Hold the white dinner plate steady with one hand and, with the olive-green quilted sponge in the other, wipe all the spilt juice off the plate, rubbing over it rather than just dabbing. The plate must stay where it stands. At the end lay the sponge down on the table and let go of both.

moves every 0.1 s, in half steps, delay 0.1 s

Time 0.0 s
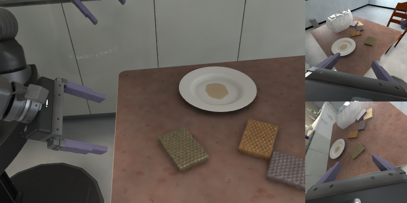C539 R467607368567565535508541409110e348522354 L461591483562564455428525436110e336529506

hold
R504498498 L506504487
R508496497 L518512470502502504500
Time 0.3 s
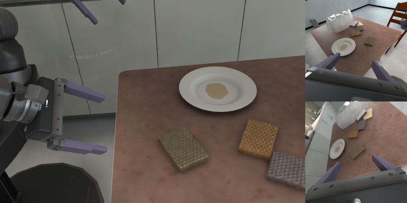C539 R468607368567565535508541409110e349522354 L461592482562563455428525436110e337529506

R512496497502500500500 L530520449503504506500
R517494496 L540524434503506508500
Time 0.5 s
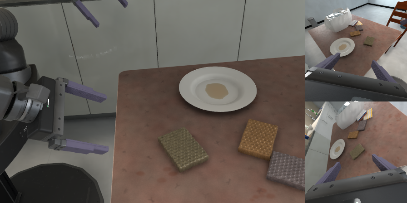C539 R469607367567565535508541409110e350521353 L464594477560566454426524437110e342526506

R521494494 L545526425501506508500
R523494497502502502500 L548528419501506510500
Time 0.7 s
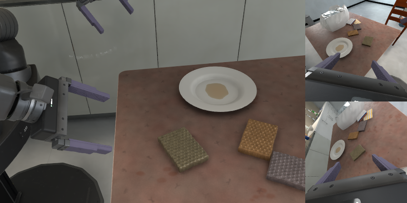C539 R471606367567565535508541409110e352521353 L470597469556568453423522439110e351524505

R520496502504502502500 L548530417503506510500
R517502508504502502496 L548530417503506508500
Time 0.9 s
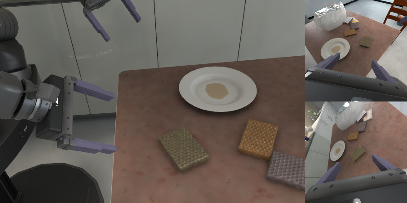C539 R474606367567565536506543410110e355521352 L475601460552571453421519442110e362521504

R516506516506502501500 L548530417503506508500
R514510522506502501494 L548530417503506508500
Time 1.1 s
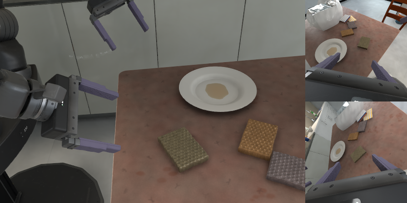C539 R476607369567565537505545411110e357520351 L481604450548574452419517444110e373520501

R511512523506502503500 L546532417503506508500
R509512523506502503497 L546532417501506508500
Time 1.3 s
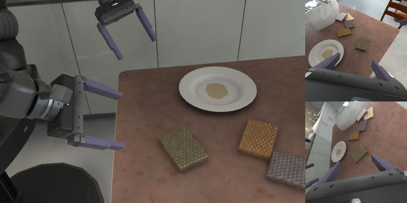C539 R477608371566565537504547412104e360520350 L486608441544576452417514446110e383520497

R510510519506504503500 L547538421501506510500
R508508519506504503500 L545542423503506510500
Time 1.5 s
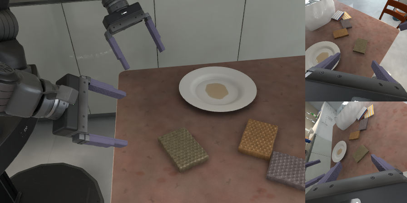C539 R478610373566565538502549413103e362520350 L491612432539578452415511448110e393522492

R506506517506502503500 L543548426503506508500
R504506515 L540554428503506508500
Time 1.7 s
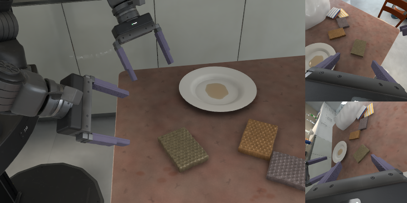C539 R479611375566565539501550414103e364520349 L496618424535580452414508450110e403525487

R503504512504500500500 L538560432501504508500
R501504512504502500500 L538564436501504508500
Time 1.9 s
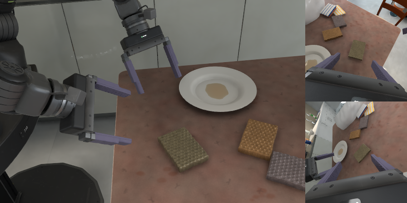C539 R480611377565565539501552414103e365520349 L501625416531582452412505452110e412529480

R501502508 L535566442503506508500
R500500504 L530570447503506508500
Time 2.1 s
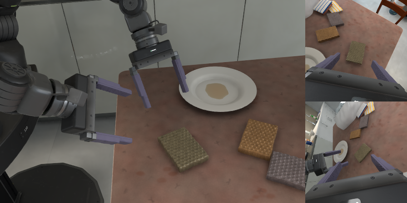C539 R480612377566564539500552415103e365520349 L505632409526584452411502454110e420535474

L527564457502504504500
L522552466500502502500
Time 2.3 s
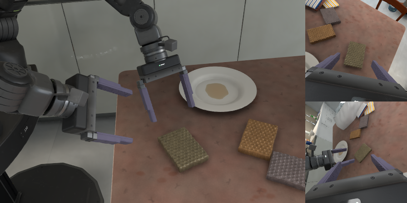C539 R480612377566564539500552415103e365520349 L508640403523585452410500456110e425542469

L514532481
L505512494
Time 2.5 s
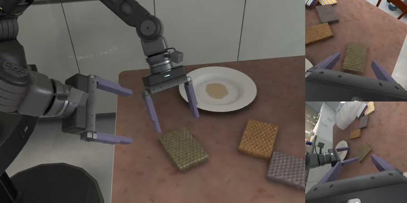C539 R480612377566564539500552415103e365520349 L510644401522585452410499456110e428545467

hold
L498498502
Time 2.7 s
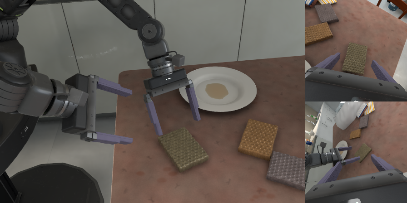C539 R480612377566564540500552415103e365520349 L510644401523585452410500456110e428545467

hold
hold
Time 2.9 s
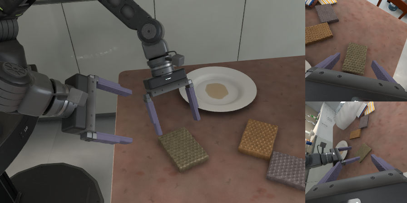C539 R480612377566564540500552415103e365520349 L510645401523585452410500456110e428545467

hold
R498496504 L498496502
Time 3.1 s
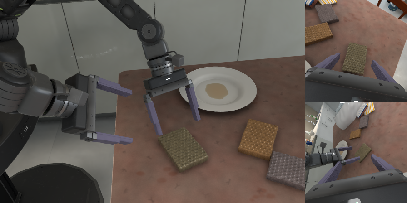C539 R480612377566564540500552415103e365520349 L510645401523585452410500456110e428545467

hold
hold
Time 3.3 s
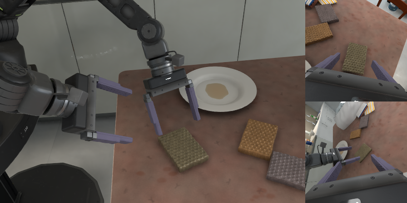C539 R480611378566564540500552415103e365520349 L510644401523585452410500456110e428545467

L498502502
L500520496
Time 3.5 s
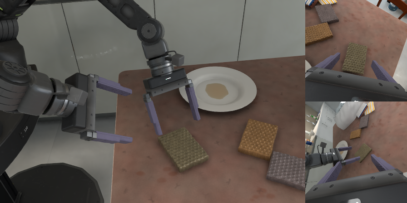C539 R480611378566564540500552415103e365520349 L510645401523585452410500456110e428545467

L503542488
L506552481
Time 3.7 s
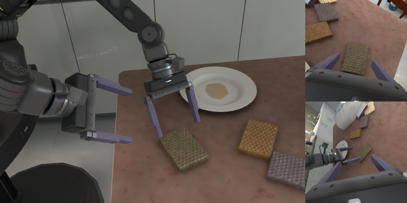C539 R480611378566564539500552415103e365520349 L510649400523585452410500456110e430548466

L506552479
L506542483
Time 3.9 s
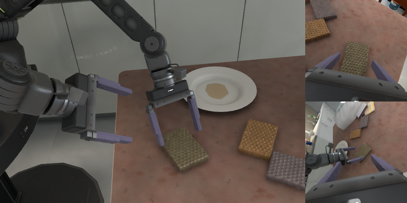C539 R480612378566564539500552415103e365520349 L511655397523585452410499456110e433552464

L506532487
L503516494
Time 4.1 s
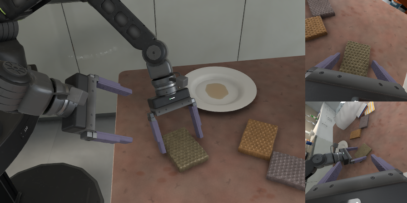C539 R480611378566564539500552415103e365520349 L512659395523585452410500456110e434555462

hold
L498498502
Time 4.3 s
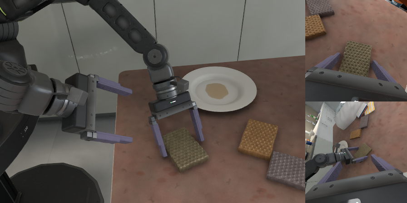C539 R480611378566564540500552415103e365520349 L512660395523585452410500456110e435556462

L498498502500500500470
hold
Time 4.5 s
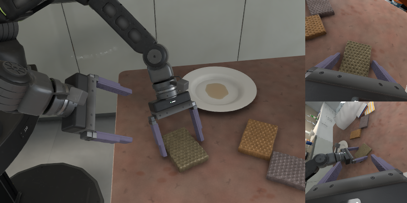C539 R480611378566564540500552415103e365520349 L512660395523585452410500456110e435556462

hold
hold
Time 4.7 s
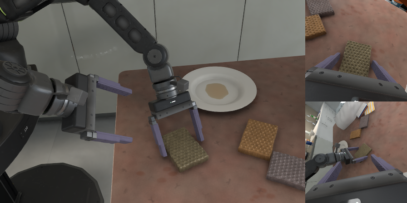C539 R480611378566564540500552415103e365520349 L512660395523585452410500456107e434556462

hold
hold
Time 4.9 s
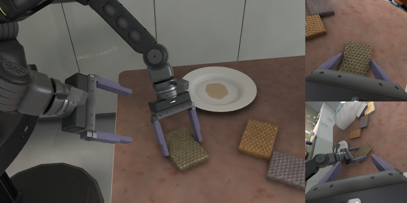C539 R480611378566564540500552415103e365520349 L512660395523585452410500456089e434556462

hold
hold
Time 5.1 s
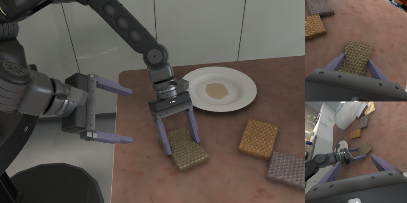C539 R480611378566564540500552415103e365520349 L512660395523585452410500456081e434556462

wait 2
R508508517506502503500 L501472506
R520518537511504505487 L506444517500498498500
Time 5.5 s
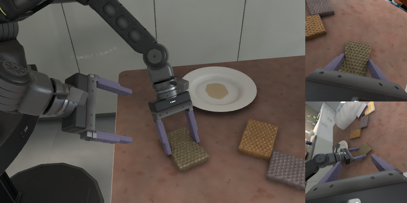C539 R480612378566564540500553415103e367520348 L512659395523585452410499456081e434555462

R530526554517506508500 L516430536500486498500
R537530567519508508470 L524430555500476500500
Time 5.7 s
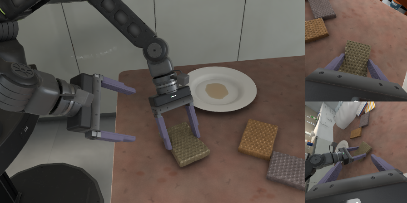C539 R483614383564564542497557418103e374520348 L514652398525585453411500454081e431550464

R542534573521510508500 L534450576500470502500
R545538578523512511461 L542476593500468502500
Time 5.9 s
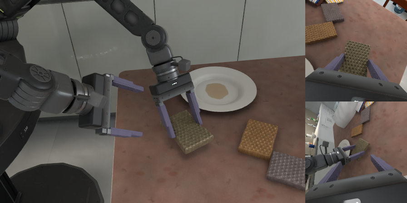C539 R488618391563563545492563423090e383521348 L517645405529585456416500445081e429546466

R547538578525512511500 L545492598500468500500
R547536580525510511462 L545496600500468500500
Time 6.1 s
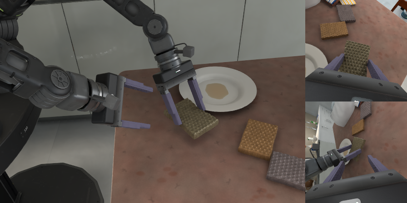C539 R493623399562562548485569430072e394523350 L522643415534585459424500435081e428545468

R545536578525510509500 L545498600500470500500
R546540574525510509464 L545498600500470498500
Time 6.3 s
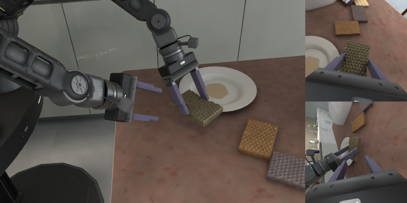C539 R498627408561560551480575437054e404527352 L527643426539585464432499426081e429545471

R548544572525512509500 L543500600502468498500
R548546570525512511480 L543502600502468500500
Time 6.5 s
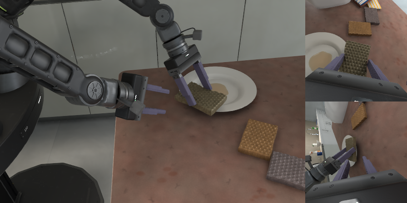C539 R504632416561557555474580445036e413531356 L532643437543585468441500419081e429546472

R545550564523510511500 L543506598500470500500
R542552555521510508500 L542508593500470500500
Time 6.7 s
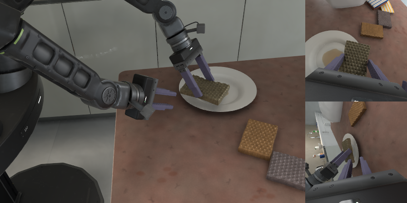C539 R509638424561555557468583454021e422537359 L537644448546585474452500413081e431548473

R535546542516508504500 L533510580500474500500
R527538529510504501500 L525510563500480498500
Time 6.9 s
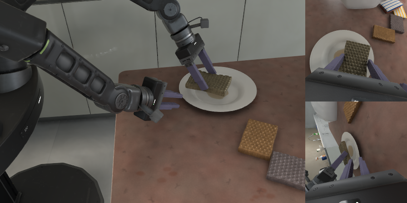C539 R513644430561553559464585461021e428543362 L541645458548585479461499408081e432550474

R515522514 L512506534502488498500
L503498510
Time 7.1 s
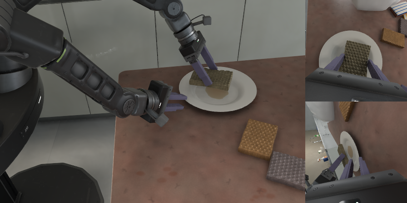C539 R516648432561552560463586464021e431546363 L544647465550585482468499405081e433552474

R498496498500500500500
L498498500
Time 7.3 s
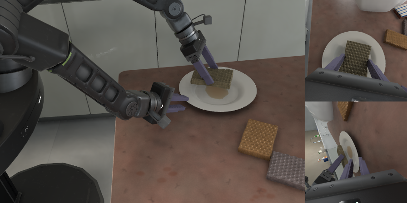C539 R516648432561551560463586464021e431546363 L544646465550585483468500405081e433551474

hold
hold
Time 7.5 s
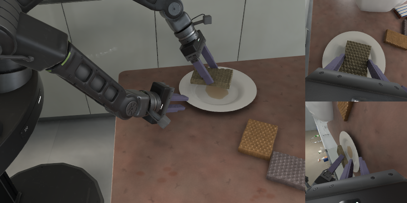C539 R516648432561552560463586464021e431546363 L544646465550585483468500405081e433552474

hold
L498498498
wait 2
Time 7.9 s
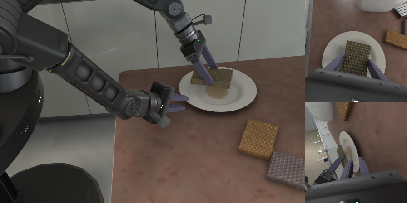C539 R516648432561552560463586464021e431546363 L544646465550585483468500405081e433552474

hold
R513514514 L498500500
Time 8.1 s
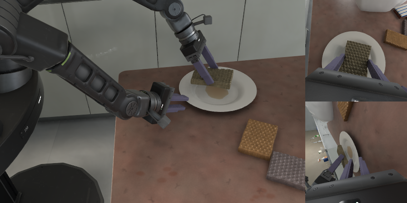C539 R516648432561552560463586464021e431546363 L544646465550585483468500405081e433552474

R529530525
R536538534 L500502500
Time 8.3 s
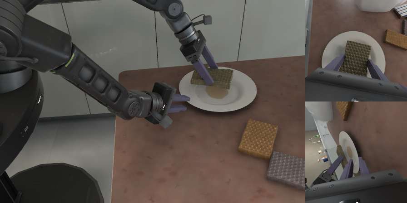C539 R520652435561552560463586464021e434550365 L544647465550585483468500405081e433552474

R534534534 L500502500
R527526529 L498502500
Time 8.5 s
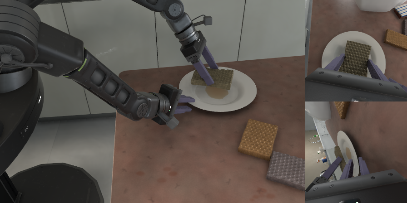C539 R524656439561552560463586464021e438554368 L544647465550585483468500405081e433552474

R522518523500500500479 L498502500
R511508513
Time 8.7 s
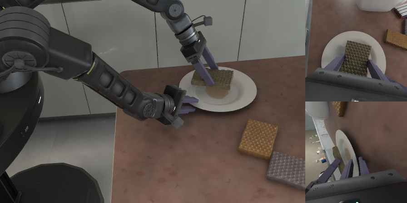C539 R526658442561552560463586464021e440558370 L544648465550585483468500405081e434552474

R502502502 L498500500
L498500500
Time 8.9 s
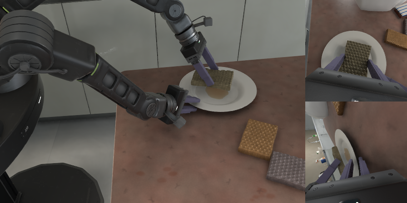C539 R527658442561552560463586464016e440558371 L544648465550585483468500405081e434552474

L500502500
hold
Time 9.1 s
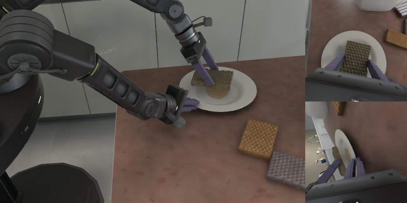C539 R527658442561552560463586464006e440558370 L545648465550585483468500405081e434553474

L498500500
hold
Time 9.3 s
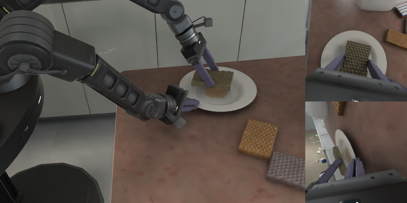C539 R527658442561551561463586465005e440558370 L545648464550585483468500405081e434553474

hold
hold
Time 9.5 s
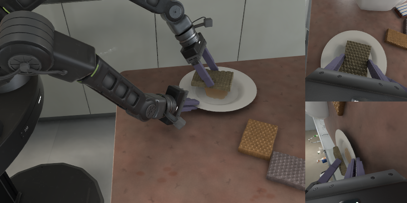C539 R527658442561550561463586465005e440559370 L545648465550585483468500405081e434553474

hold
L500510500498500496500
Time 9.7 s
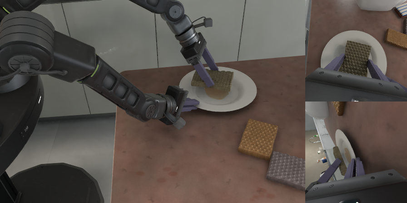C539 R527658442561550561463586465005e440559370 L545648465550585483468500405081e434553474

L502524500497500494500
L500530502497500494500
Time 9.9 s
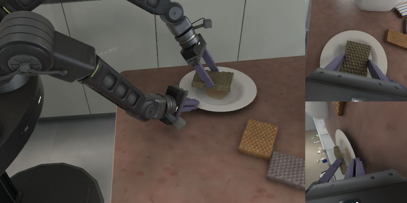C539 R527658442561550561463586465005e440559370 L545651465552583483468500405081e434554475

L498526500497500492500
L502522498
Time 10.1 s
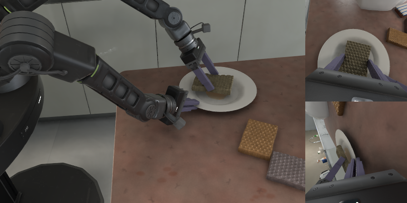C539 R527658442561550561463586465005e440559370 L545655465555582482468500405081e435555477

L506518497
L517512494
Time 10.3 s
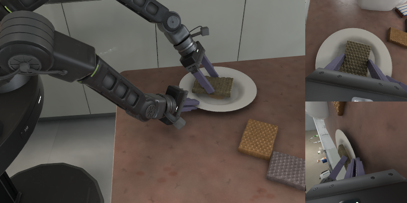C539 R527658442561550561463586465005e440559370 L546657464555581481468500405081e436557478

L523506493
L529502491
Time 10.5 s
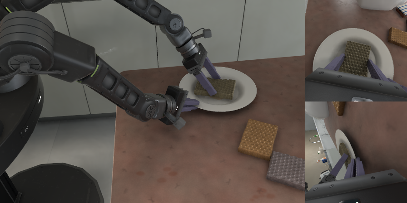C539 R527658442561550561463586465005e440559370 L549658464555581481468500405081e438560476

L528502487502500502500
L511502491502500504500
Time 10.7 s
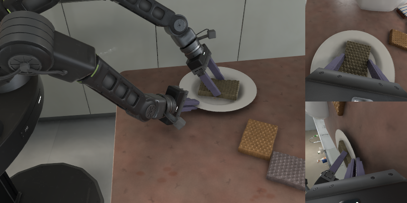C539 R527658442561550561463586465005e440559370 L552658463554582482468500405081e439564474

L490500497
L471500509502500502500
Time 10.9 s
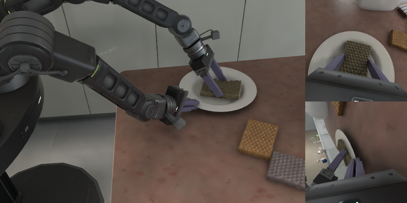C539 R527658442561550561463586465005e440559370 L552658462553583482468500405081e439563474

L458500513
L466500514502500502500
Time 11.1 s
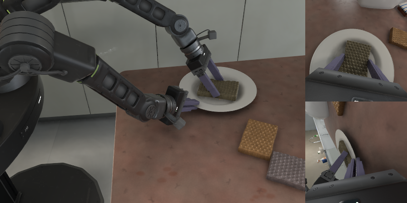C539 R527658442561550561463586465005e440559370 L547658463553583482468500405081e437559475

L485500508502500504500
L512502499
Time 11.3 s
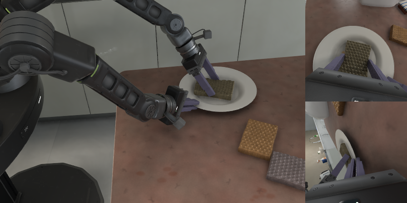C539 R527658442561550561463586465005e440559370 L546658464552584483468500405081e437558475

L533502492502500504500
L538500486
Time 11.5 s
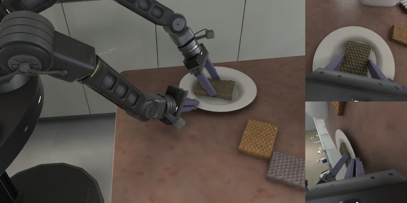C539 R527658442561550561463586465005e440559370 L549659464550585483468500405081e439563473

L532500484
L509500491
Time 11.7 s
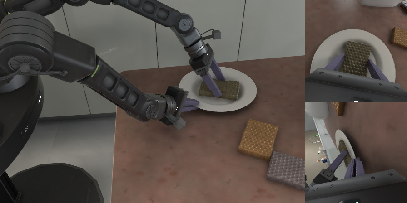C539 R527658442561550561463586465005e440559370 L553659462550585483468500405081e441567472

L484500500
L465500508
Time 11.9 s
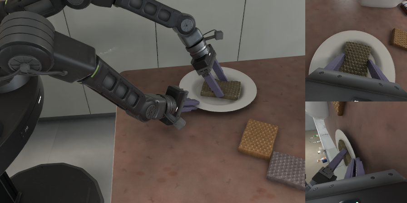C539 R527658442561550561463586465005e440559370 L552659462550585483468500405081e440566472

L456500513
L466500512
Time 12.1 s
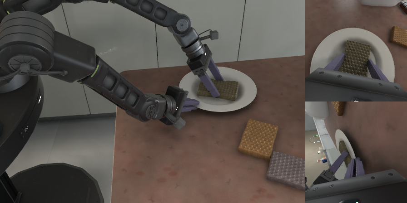C539 R527658442561550561463586465005e440559370 L547659463551585483468500405081e438560473

L487500507
L516500498
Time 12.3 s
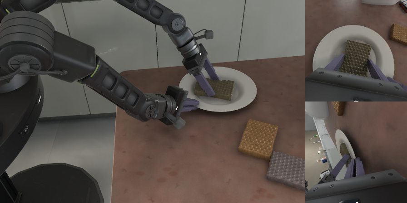C539 R527658442561550561463586465005e440559370 L546659464551585483468500405081e437559474

L535500490
L538496486500500500500
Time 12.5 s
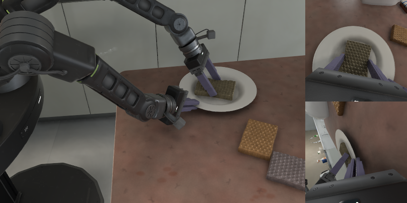C539 R527658442561550561463586465005e440559370 L550659463550585483468500405081e439563473

L532492486
L521486496
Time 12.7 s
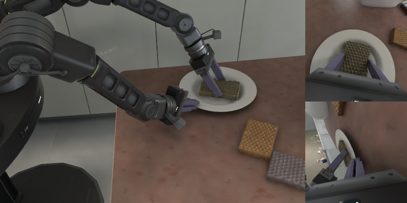C539 R527658442561550561463586465005e440559370 L553658462550585483468500405081e441567471

L511484509
L502490520
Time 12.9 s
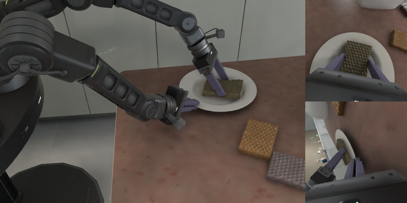C539 R527658442561550561463586465005e440559370 L555657463550585483468500405081e441568472

L493502523
L484508518
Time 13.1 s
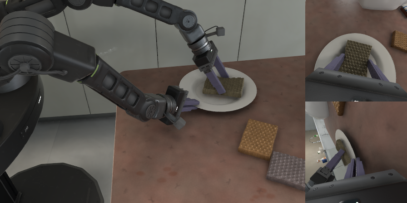C539 R527658442561550561463586465005e440559370 L554657465550585483468500405081e441568473

L475512511
L467506510
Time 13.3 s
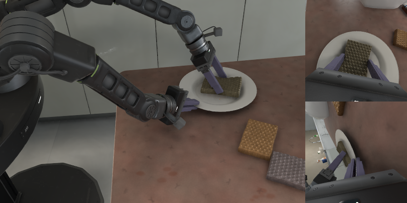C539 R527658442561550561463586465005e440559370 L552658467550585483468500405081e440565474

L459502509
L456500499e484464514
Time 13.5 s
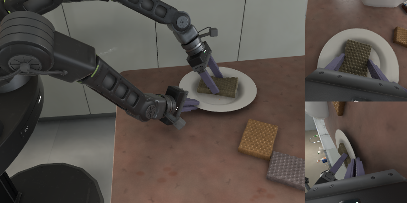C539 R527658442561550561463586465005e440559370 L548659468551584483468500405081e438561476

L459498485
L473492475
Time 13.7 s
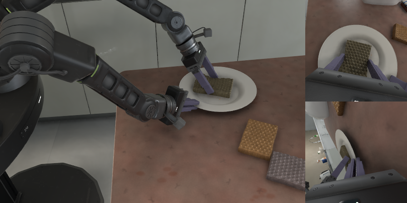C539 R527658442561550561463586465005e440559370 L543658466551584483468500405081e436557477

L488484468
L501490470
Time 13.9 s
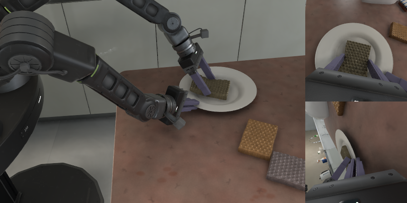C539 R527658442561550561463586465005e440559370 L542657463551585483468500405081e435555475

L509500471
L518508480
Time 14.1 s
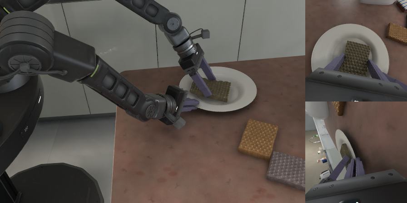C539 R527658442561550561463586465005e440559370 L543657460550585483468500405081e436556473

L525508489
L531506493
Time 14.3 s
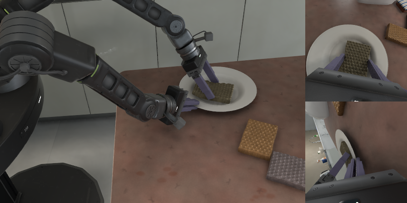C539 R527658442561550561463586465005e440559370 L546658459550585483468500405081e437559471

L537502492
L542502505
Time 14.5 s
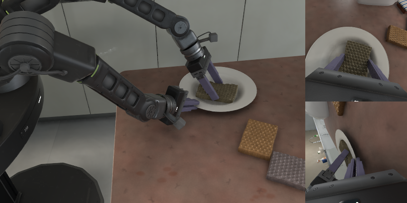C539 R527658442561550561463586465005e440559370 L550659458550585483468500405081e439564470

L540500521
L518500538
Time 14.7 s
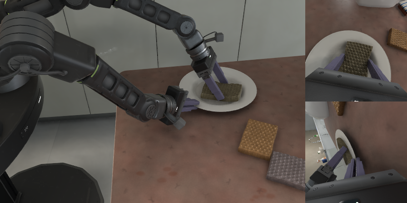C539 R527658442561550561463586465005e440559370 L555659460550585483468500405081e442570471

L490500549
L461500544
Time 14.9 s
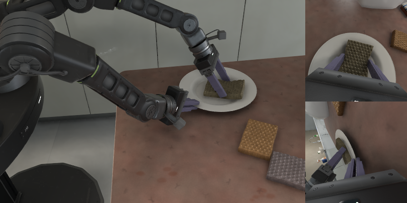C539 R527658442561550561463586465005e440559370 L554659464550585483468500405081e441569474

L442500528
L439500501
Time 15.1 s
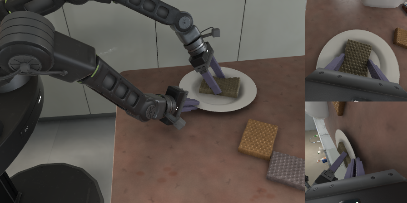C539 R527658442561550561463586465005e440559370 L548659468551584483468500405081e438562476

L450500480
L476500461
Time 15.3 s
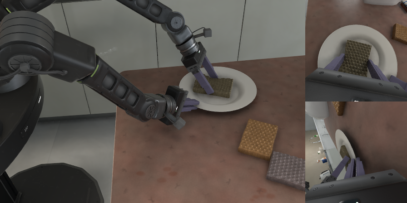C539 R527658442561550561463586465005e440559370 L543659466551584483468500405081e436556476

L505500452
L533500457
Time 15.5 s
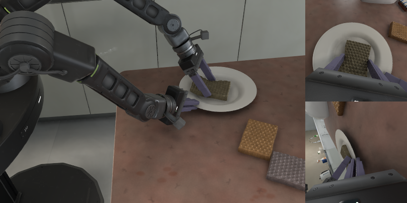C539 R527658442561550561463586465005e440559370 L543659461551585483468500405081e436557473

L545498473
L523478491
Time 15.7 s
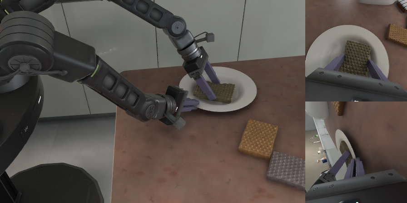C539 R527658442561550561463586465005e440559370 L548659458550585483468500405081e439562470

L492456503
L466440514
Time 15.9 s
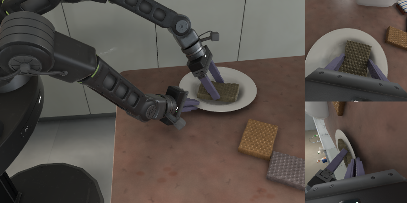C539 R527658442561550561463586465005e440559370 L548654458550585483468500405081e437559470

L449442524
L436456535
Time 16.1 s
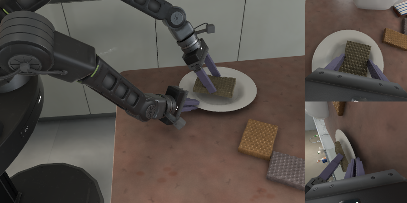C539 R527658442561550561463586465005e440559370 L542648460551585483468500405081e433551472

L425470540
L421480541
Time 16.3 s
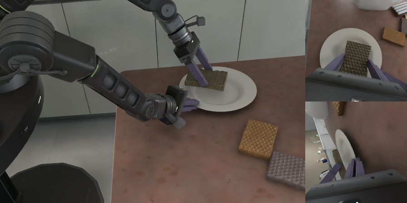C539 R527658442561550561463586465005e440559370 L534645464551585483468500405081e427543476

L425486540
L435490537
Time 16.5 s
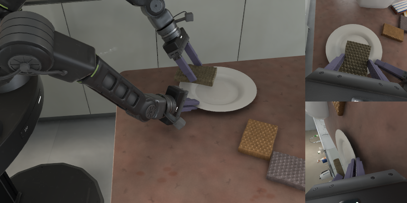C539 R527658442561550561463586465005e440559370 L526643469551584483468500405081e421537480

L450492529
L470496515
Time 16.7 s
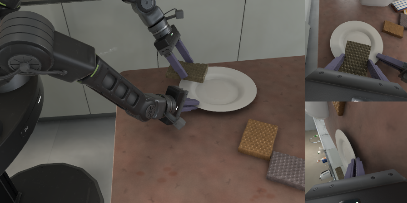C539 R527658442561550561463586465005e440559370 L520642472551584483468500405081e418534483

hold
hold
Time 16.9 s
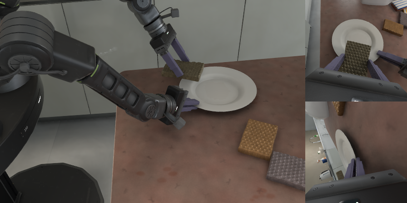C539 R527658442561550561463586465005e440559370 L519642473551585483468500405081e417534484

hold
L474498499500494500500
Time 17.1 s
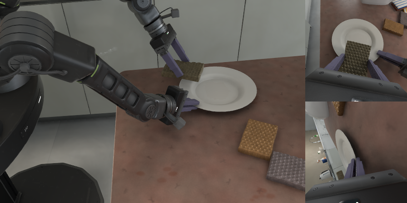C539 R527658442561550561463586465005e440559370 L519643473550585483468500405081e417534483

L448500498500486500500
L430502498500482500500
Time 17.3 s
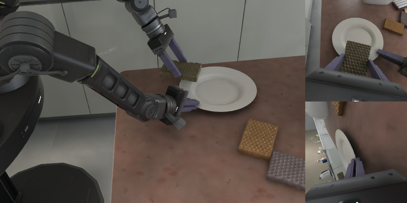C539 R527658442561550561463586465005e440559370 L514643472551585486473500404081e413531482

L420508499500478500500
L416524498500476500500
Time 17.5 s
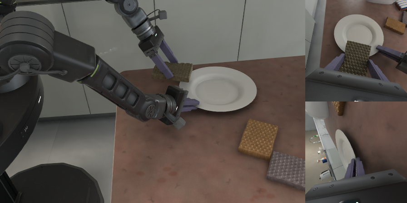C539 R527658442561550561463586465005e440559370 L505644472552585490481500402081e408527481

L422542499500476502500
L442554499502484502500
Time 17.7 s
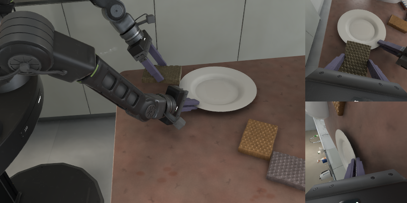C539 R527658442561550561463586465005e440559370 L496648472553585494490499400081e406525479

L464556498502492500500
L478548499
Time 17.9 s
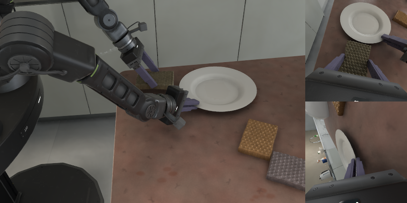C539 R527658442561550561463586465005e440559370 L492654472553585497494500400081e408527479

L486536500
L492518499
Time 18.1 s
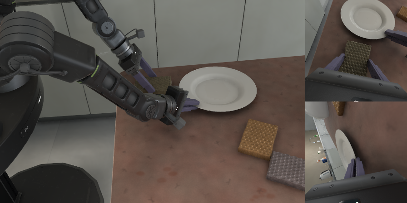C539 R527658442561550561463586465005e440559370 L491659472553585497494500400081e411529482

hold
hold
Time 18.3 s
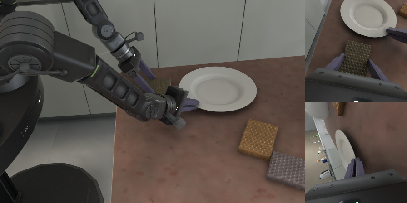C539 R527658442561550561463586465005e440559370 L491659472553585497494500400081e411529482

hold
R498500500496500502518 L500500500500500500525
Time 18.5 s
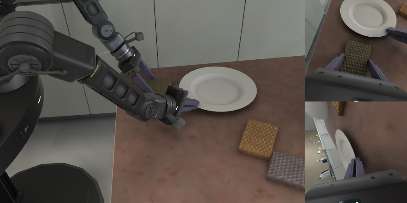C539 R527658442561550561463586465005e440559370 L491659471553585497494500400081e411529482

hold
L498498500
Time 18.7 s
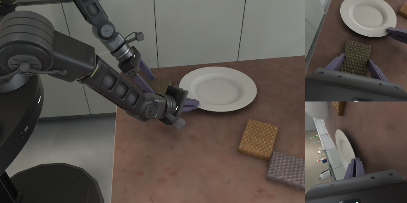C539 R527658442561551560463586465008e440559371 L491660472553585497494500400081e411529482

hold
hold
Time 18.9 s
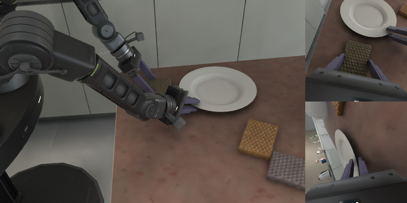C539 R527659442561552560463586464023e440558371 L491660472553585497494500400090e411529482

hold
hold
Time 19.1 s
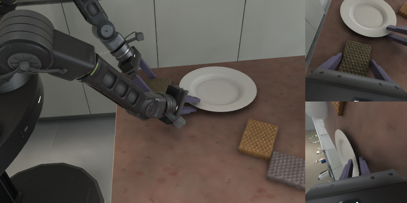C539 R527659442561552560463586464023e440558371 L491660472553585497494500400106e411529482

hold
R496496498 L496496500
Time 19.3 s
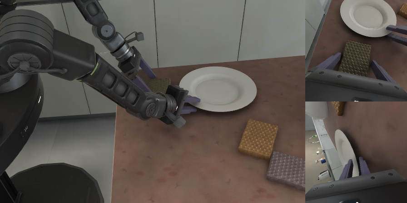C539 R527659442561552560463585464023e440558371 L491660472553585497494500400106e411529482

R485486486 L488478501
R471474475500500500506 L480456502
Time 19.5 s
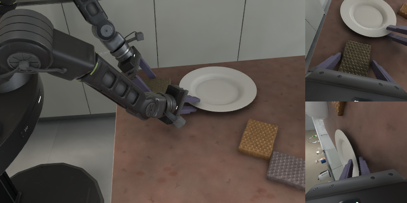C539 R526658441561552560463585464023e439557370 L490658472553585497494500400106e409528482

R460454463 L472438503
R456440459500500498536 L468430502500500500504
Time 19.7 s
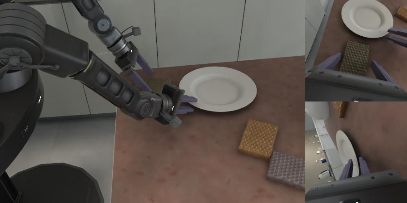C539 R522653437561552560463585464023e436551367 L487651472553585497494500400106e402524480

R462428465 L468428500
R469424474 L470430501
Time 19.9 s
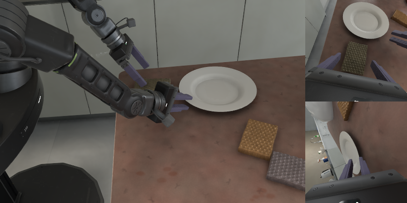C539 R517645433562551560463586464032e430545363 L483643472553585496493500400106e394520477

R474426479 L474436501
R478436479 L479444504
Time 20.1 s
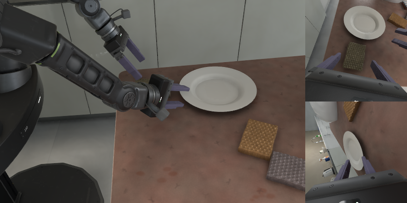C539 R515637430562551560463586464050e424539359 L480636472553585496493500400110e386517473

R485458488 L486464502
R494482497 L494484501
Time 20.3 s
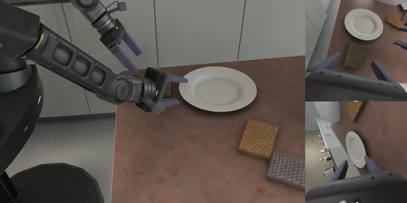C539 R513632428562551560463586464059e421536357 L479632472553585496493500400110e381516470

hold
hold
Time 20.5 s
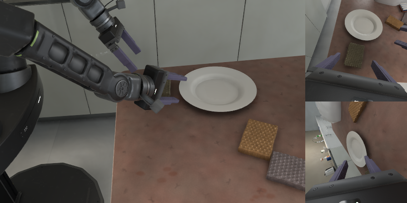C539 R513632429561552560463586464059e420536357 L479632472553585497494500400110e380516470

hold
hold
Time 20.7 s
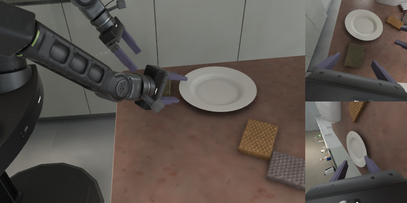C539 R513632429561552560463586464059e420536357 L479632472553585497494500400110e381516469

hold
hold
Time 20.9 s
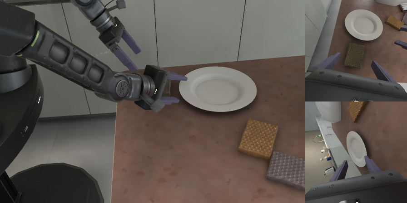C539 R513632429561552560463586464059e420536357 L479632472553585497494500400110e380516469

hold
hold
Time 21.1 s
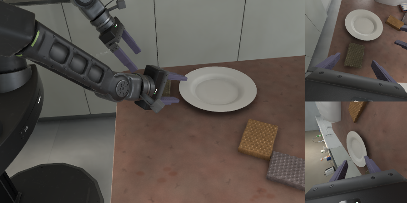C539 R513632429561552560463586464059e420536357 L479632472553585497494500400110e381516469

hold
hold
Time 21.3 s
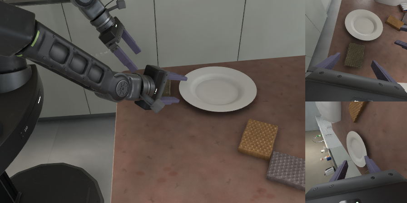C539 R513632429561552560463586464059e420536357 L479632472553585497494500400110e381516469

hold
hold
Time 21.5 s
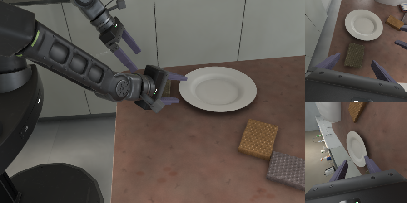C539 R513632429561552560463586464059e420536357 L479632472553585497494500400110e381516469

hold
hold
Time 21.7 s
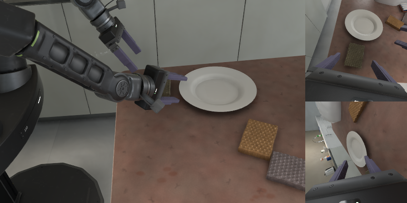C539 R513632429561552560463586464059e420536357 L479632472553585497494500400110e381516469

hold
hold
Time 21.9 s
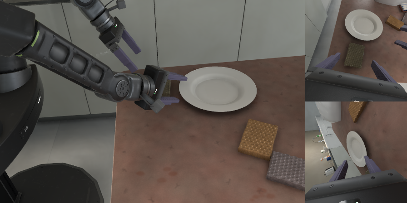C539 R513632429561552560463586464059e420536357 L479632472553585497494500400110e381516469

done
